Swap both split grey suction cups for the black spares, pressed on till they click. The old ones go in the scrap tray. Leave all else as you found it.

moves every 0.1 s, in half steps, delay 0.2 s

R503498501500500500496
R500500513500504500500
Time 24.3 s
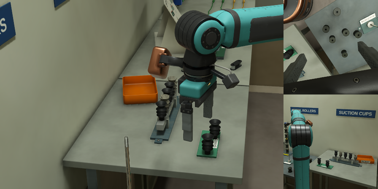C526 R528641492500600500452500412110

R497502533500510500493
R492504566498522501500
R489508594499530503493
R486512614501538502500
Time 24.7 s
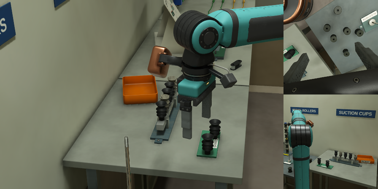C526 R527642498500600500447500415099

R485516622502540499492
R483516623502542499500
R484516625500542500492
R483516626501540501500
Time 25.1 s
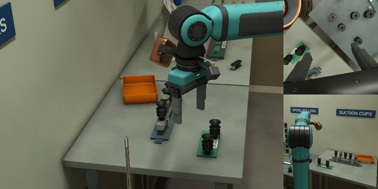C526 R524644516500600499430500429084

R483518628502540501493
R482522627503542500500
R483522625503542499492
R482522625502542501500
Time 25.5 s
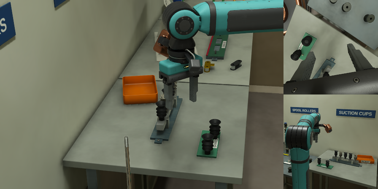C526 R521648539500600499414499449069

R483524625502540501497
R482526626502542501500
R483528625503542499500
R482530623502542500500
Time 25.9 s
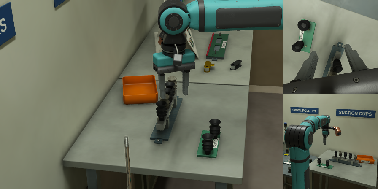C526 R517653565500600499403500477058

R482534623502540500500
R483540619502540500500
R485544613502540500500
R488548590502534500500
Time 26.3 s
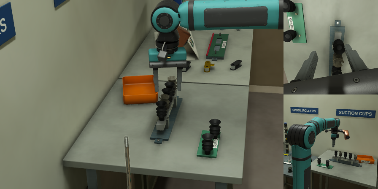C526 R514659585500600499400500500058

R491546561502526500500
R496532531502516500500
R500516512
hold
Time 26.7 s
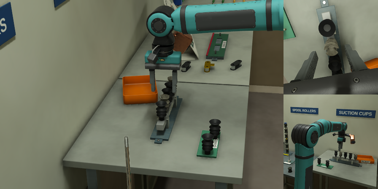C526 R511668601500600499402500522058

hold
hold
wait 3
R502496500
hold
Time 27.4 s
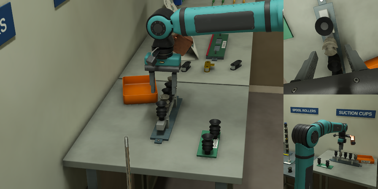C526 R511669601500600500403500522058

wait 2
R504512499
R504530499
R504546499
R502552500500502500492
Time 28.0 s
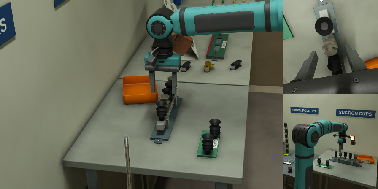C526 R511669601500600500403500522058

R504546499
R502534500
R504518499
R502506500
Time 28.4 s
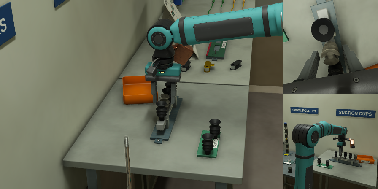C526 R511679601500600500403500523050

hold
R502498500500500500460
R502498500500500500460
R502498500500500500460
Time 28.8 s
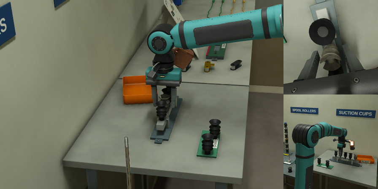C526 R511681601500600500403500523050

R502498500500500500490
R502496500500500500490
R502486500500500500490
R502474500
R502462500
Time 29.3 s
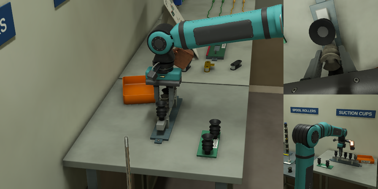C526 R511681601500600500403500523034

R502458500
R502456500
R502456500
R502468500
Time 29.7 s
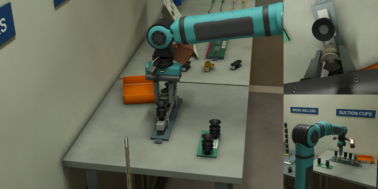C526 R512675601500600500403500523034

hold
hold
hold
R501476504
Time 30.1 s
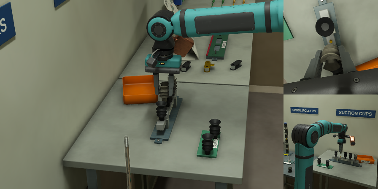C526 R512670601500600500403500523034

R499454513
R489450542
R479466577
R470490606
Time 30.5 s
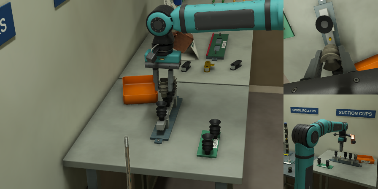C526 R511664604500600500403500523034

R466508619
R466520623
R466528622
R466534622
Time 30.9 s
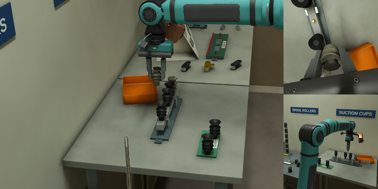C526 R504664624500600499403500523034

R466540620
R465544619
R467548616
R468552614
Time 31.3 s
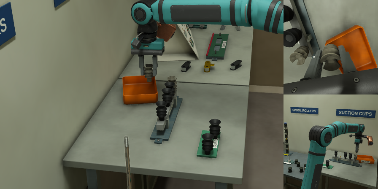C526 R498672647500600499403500523034

R469556609
R472564594
R478568577
R488560546
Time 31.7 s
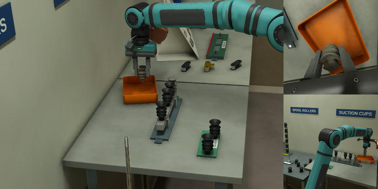C526 R492681665500600499403500523034

R494546520502500502524
R500526500
hold
R501502498500500500500
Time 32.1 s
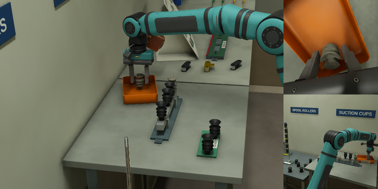C526 R490693673500600500403500523058

hold
hold
R501474498
R501448498
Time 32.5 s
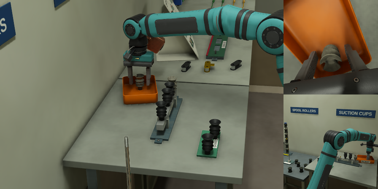C526 R490693673500600500403500523058

R501414498
R505400495
R522404472
R545422446
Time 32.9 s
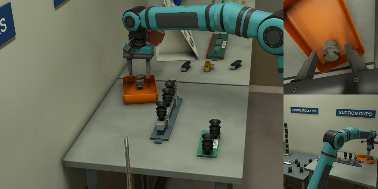C526 R490681673500600500403500523058

R568438422
R578448412
R583456407
R584466404
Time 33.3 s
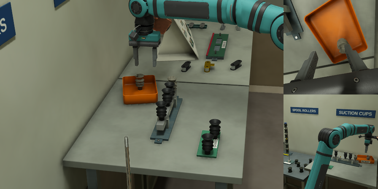C526 R498669663500600500403500523058

R584482402
R579500407
R560520432
R537532458
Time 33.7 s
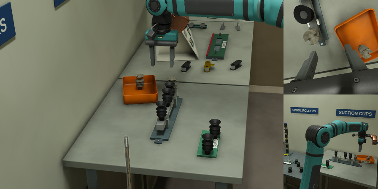C526 R516665644500600500403499523058

R516528482
hold
hold
hold
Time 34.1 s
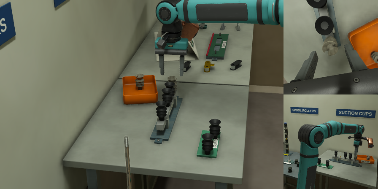C526 R520670638500600500403500523058

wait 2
R501512498
R501528498
R501544498
R501550498500500500492
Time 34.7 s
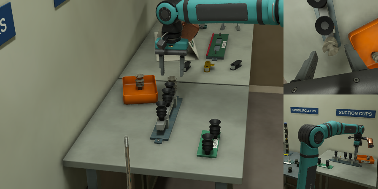C526 R520671638500600500403500523058

R501544498
R502534500
R502518500
hold
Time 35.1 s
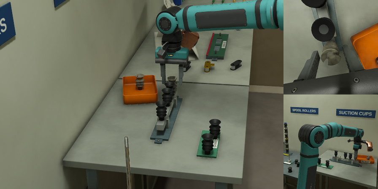C526 R520680638500600500403500523050

hold
R500498500500500500460
R500498500500500500460
R502498500500500500460
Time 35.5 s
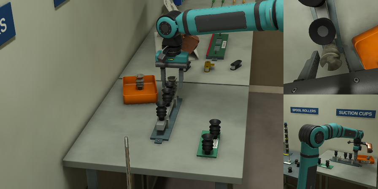C526 R520681638500600500403500523050

R501498498500500500490
R501496498500500500490
R501486498500500500490
R501476498
R502462500
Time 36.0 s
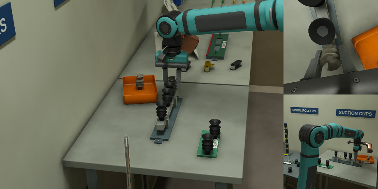C526 R520681638500600500403500523034

R502458500
R502454500
R501456498
R501468498
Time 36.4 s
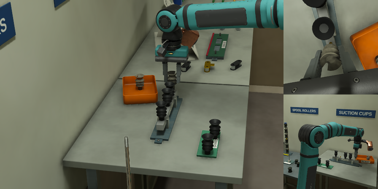C526 R520674638500600500403500523034

hold
hold
hold
R482504510
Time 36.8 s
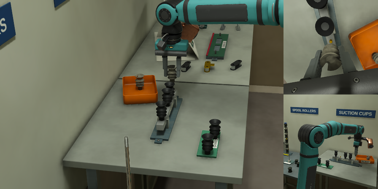C526 R520670638500600500403500523034

R460512524
R430526543
R412534553
R401544560
R402552557
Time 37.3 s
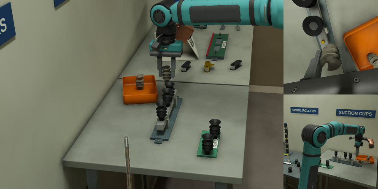C526 R511674643500600500403500523034

R415562550
R433568540
R462562523
R486548509500500502524
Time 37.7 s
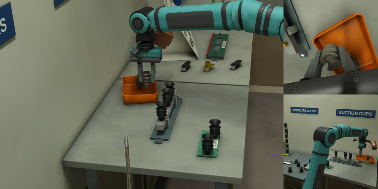C526 R494684654501600499403501523034

R500528500
R502512500
R502504498
hold
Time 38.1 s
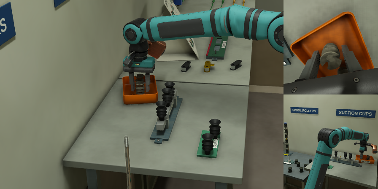C526 R491692656500600499403500523057

hold
hold
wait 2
R502476500
R502452500
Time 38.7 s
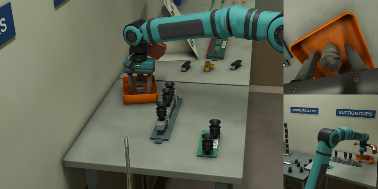C526 R491693656500600499403500523058

R503418495
R508398488
R518394463
R533406437
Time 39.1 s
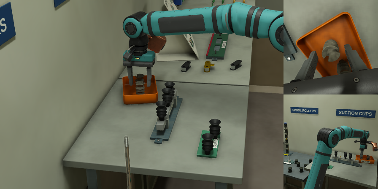C526 R491681655500600500403500523058

R544430412
R551450400
R553468393
R555480391
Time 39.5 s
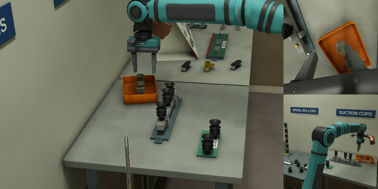C526 R497668644500600500403500523058

R556490388
R558496386
R558500388
R558504388
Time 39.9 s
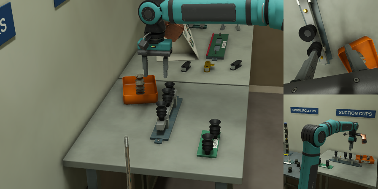C526 R508665621500600500403500523058

R556508388
R556512388
R556514388
R556518390
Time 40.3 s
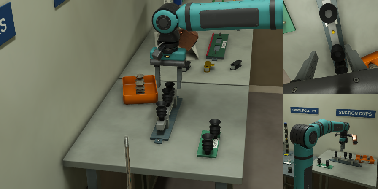C526 R518667600500600500403500523058

R556520390
R556522390
R556524390
R556526392
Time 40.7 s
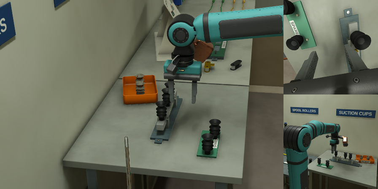C526 R528671580500600500403500523058

R555530394
R550530400
R541530420
R530526444
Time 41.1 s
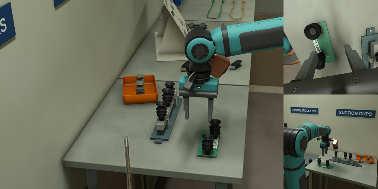C526 R538676560500600500403500523058

R515516470
hold
hold
R502498500
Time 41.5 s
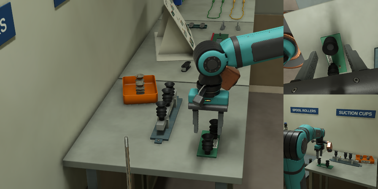C526 R542680553500600500403500523058

hold
R502500500
R502512500
R502528500
R502542500
R500548500
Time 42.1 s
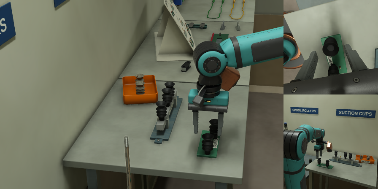C526 R542681553500600500403500523058

R502544500
R502534500
R502520500
hold
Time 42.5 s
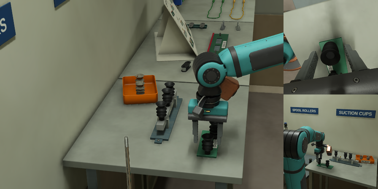C526 R542690553500600500403500523058

hold
hold
R502498500500500500460
R502498500500500500460
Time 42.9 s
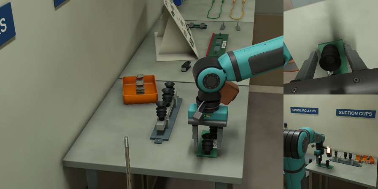C526 R542692553500600500403500523058

R502498500500500500460
R502498500500500500465
R502494500
R502476500
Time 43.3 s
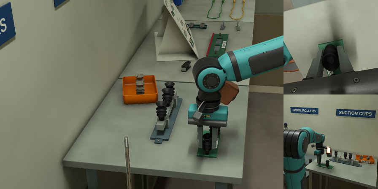C526 R542692553500600500403500523023

R502452502
R497430507
R492420518
R473422545
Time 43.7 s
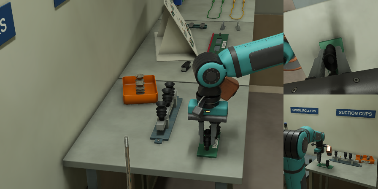C526 R541685553500600500403500523022

R457430571
R444440590
R441446597
R440452601502500502500
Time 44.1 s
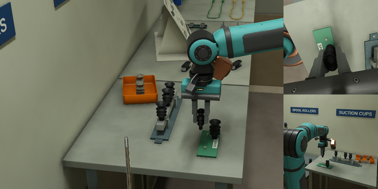C526 R536673562500600499403500523022

R440458603
R437468604
R437478604
R440498601
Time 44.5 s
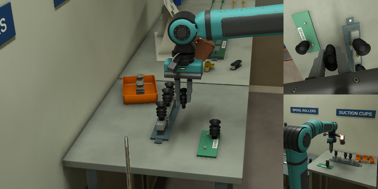C526 R523664583500600499403500523022

R446518592
R463538564
R479544535
R494532511
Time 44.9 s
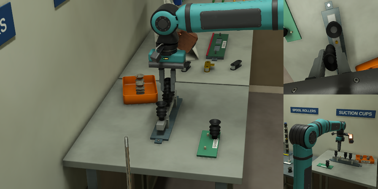C526 R513665598500600499403500523022

hold
hold
R502498500
hold
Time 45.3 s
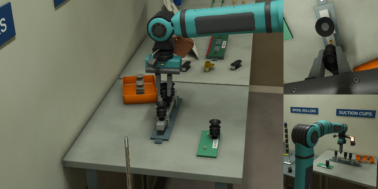C526 R512671601500600500403500523025

R502502500
R502522500
R500544500
R500550500
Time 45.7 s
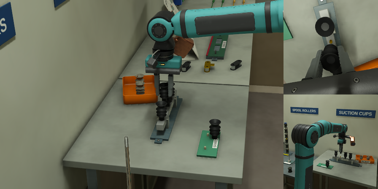C526 R512672601500600500403500523031

R502540500
R504526499
R502516500
R500510500
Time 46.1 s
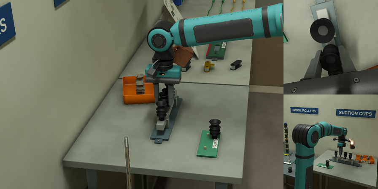C526 R512680601500600500403500523034

R502506500
R502510500
R502514500
R502516500
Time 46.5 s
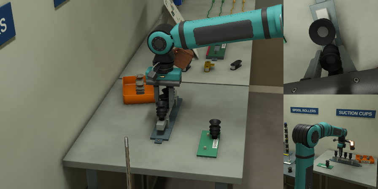C526 R511681601500600500403500523034

hold
hold
R502504500
R502494500
R502492500
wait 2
R502494500
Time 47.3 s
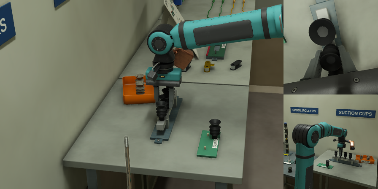C526 R512681601500600500403500523034

R502496500500500500524
hold
hold
hold
R502494500
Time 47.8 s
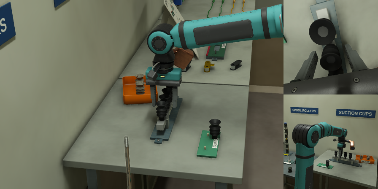C526 R511681601500600500403500523058

R502474500
R502450500
R502422500
R505410497
R525432484
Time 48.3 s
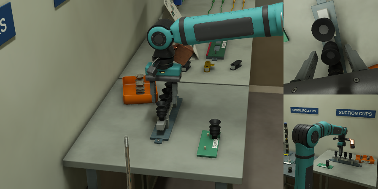C526 R512674601500600500403500523058

R550468468
R579506449
R594526437
R603538431
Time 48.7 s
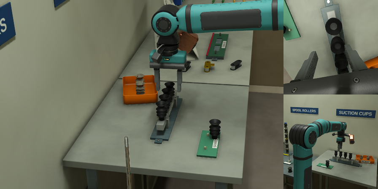C526 R519666596500600500403500523058

R605542429
R605544431500500500500
R600544434
R582536446
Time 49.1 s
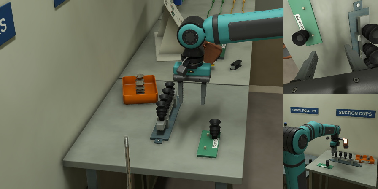C526 R538674583500600500403500523058

R560526459
R534514478
hold
R503500497
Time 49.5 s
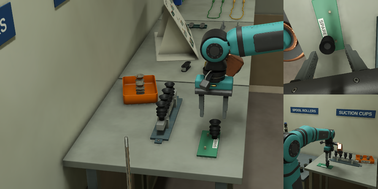C526 R550680575499600500403499523058

hold
hold
R502512500
R500528498
R500544498
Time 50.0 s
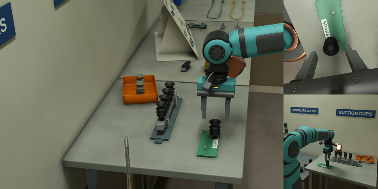C526 R550680575500600500403500523058

R500550498
R502546500
R502534500
R502518500
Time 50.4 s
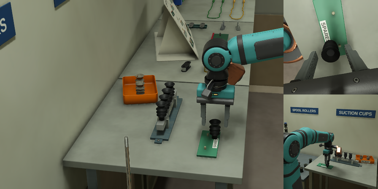C526 R550687574500600500403500523058

R502506500
hold
hold
hold
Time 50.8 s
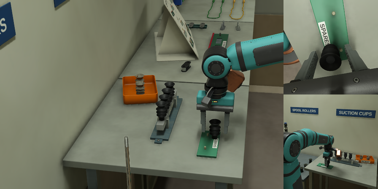C526 R550692574500600500403500523058

R502498500500500500460
R502498500500500500460
R502498500500500500460
R502498500500500500490
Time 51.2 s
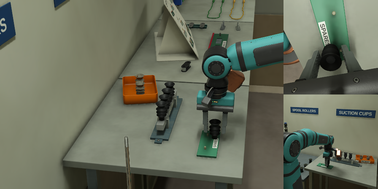C526 R550692574500600500403500523033

R502486500500500500490
R502464500500500500490
R497434507500500500490
R490406521500500500490
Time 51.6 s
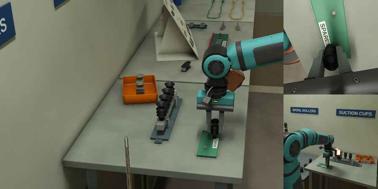C526 R550691574500600500403500523024

R479398544500500500490
R470404566500500500490
R460418587
R455430600
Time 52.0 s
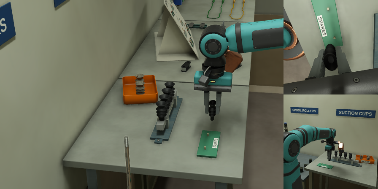C526 R547673581500600499403500523022

R450442607
R451452611
R450462615
R448470618
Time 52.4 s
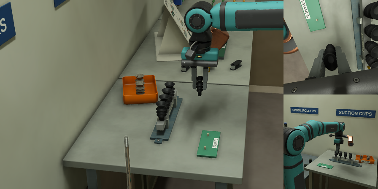C526 R538661600500600499403500523022

R446482618
R446496616
R451518611
R455544602
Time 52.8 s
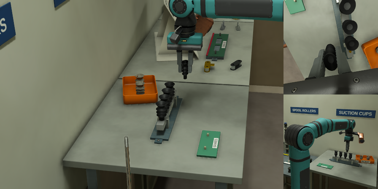C526 R528658622500600499403500523022

R466560577
R479564546
R492548518502500502500
R499524504
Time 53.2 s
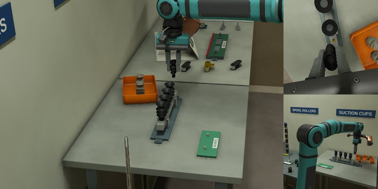C526 R520667638500600499403501523022

hold
hold
R501500498500500500490
R501498498500500500490
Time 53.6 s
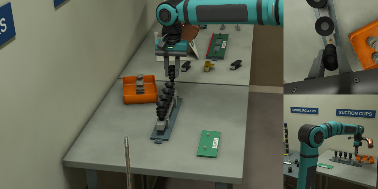C526 R520671638500600500403500523026

R501498498500500500490
R502498500500500500490
R502498500500500500490
R502498500500500500490
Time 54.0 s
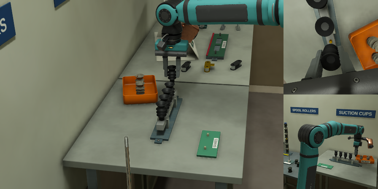C526 R520671638500600500403500523032

R501498498500500500490
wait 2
R502520500
R502542500
R500550500
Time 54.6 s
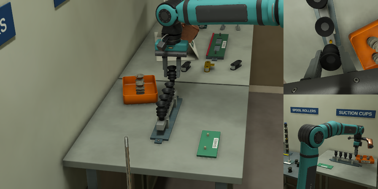C526 R520672638500600500403500523034

R500540500
R502526498
R502516498
R502512498
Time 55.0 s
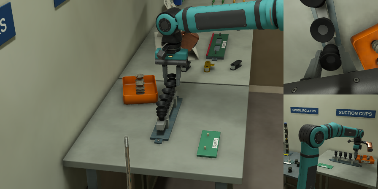C526 R520680638500600500403500523034

R502508500
R502510500
R502512500
R502514500
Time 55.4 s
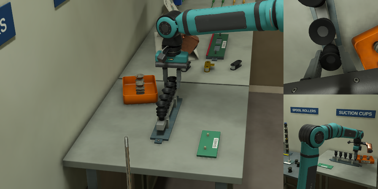C526 R520681638500600500403500523034

hold
hold
R500504498
R502494498
R501492498
hold
hold
R502494500
R502496500500500500524
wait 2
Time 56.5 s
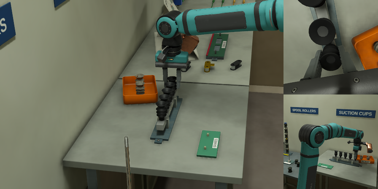C526 R520681638500600500403500523034

hold
R500496498500500500504
R502482498
R502464498500500500520
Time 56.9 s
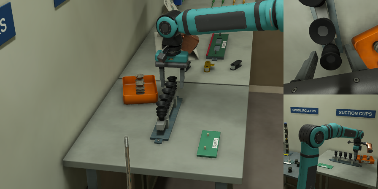C526 R520681638500600500403500523062

R502438500
R502418500500500500520
R502406500
R502406500500500500508
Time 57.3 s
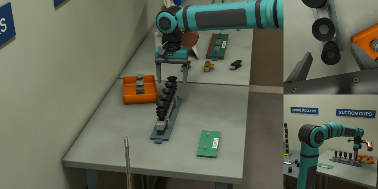C526 R520674638500600500403500523093

R502422500
R501444498
R501470498
R501486498
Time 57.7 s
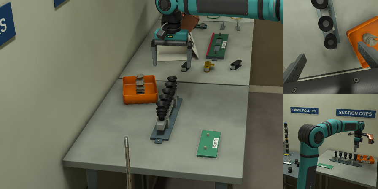C526 R520658638500600500403500523110

hold
hold
hold
hold
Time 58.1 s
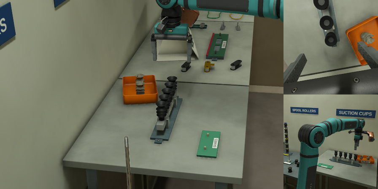C526 R520656638500600500403500523110

hold
hold
hold
hold
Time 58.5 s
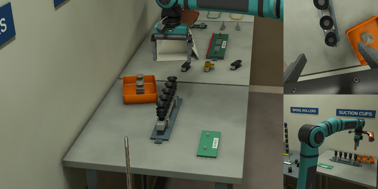C526 R520656638500600500403500523110

hold
hold
hold
hold
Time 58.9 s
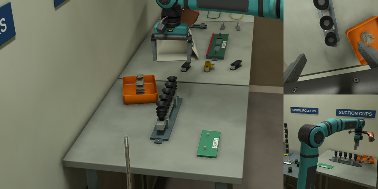C526 R520656638500600500403500523110

done
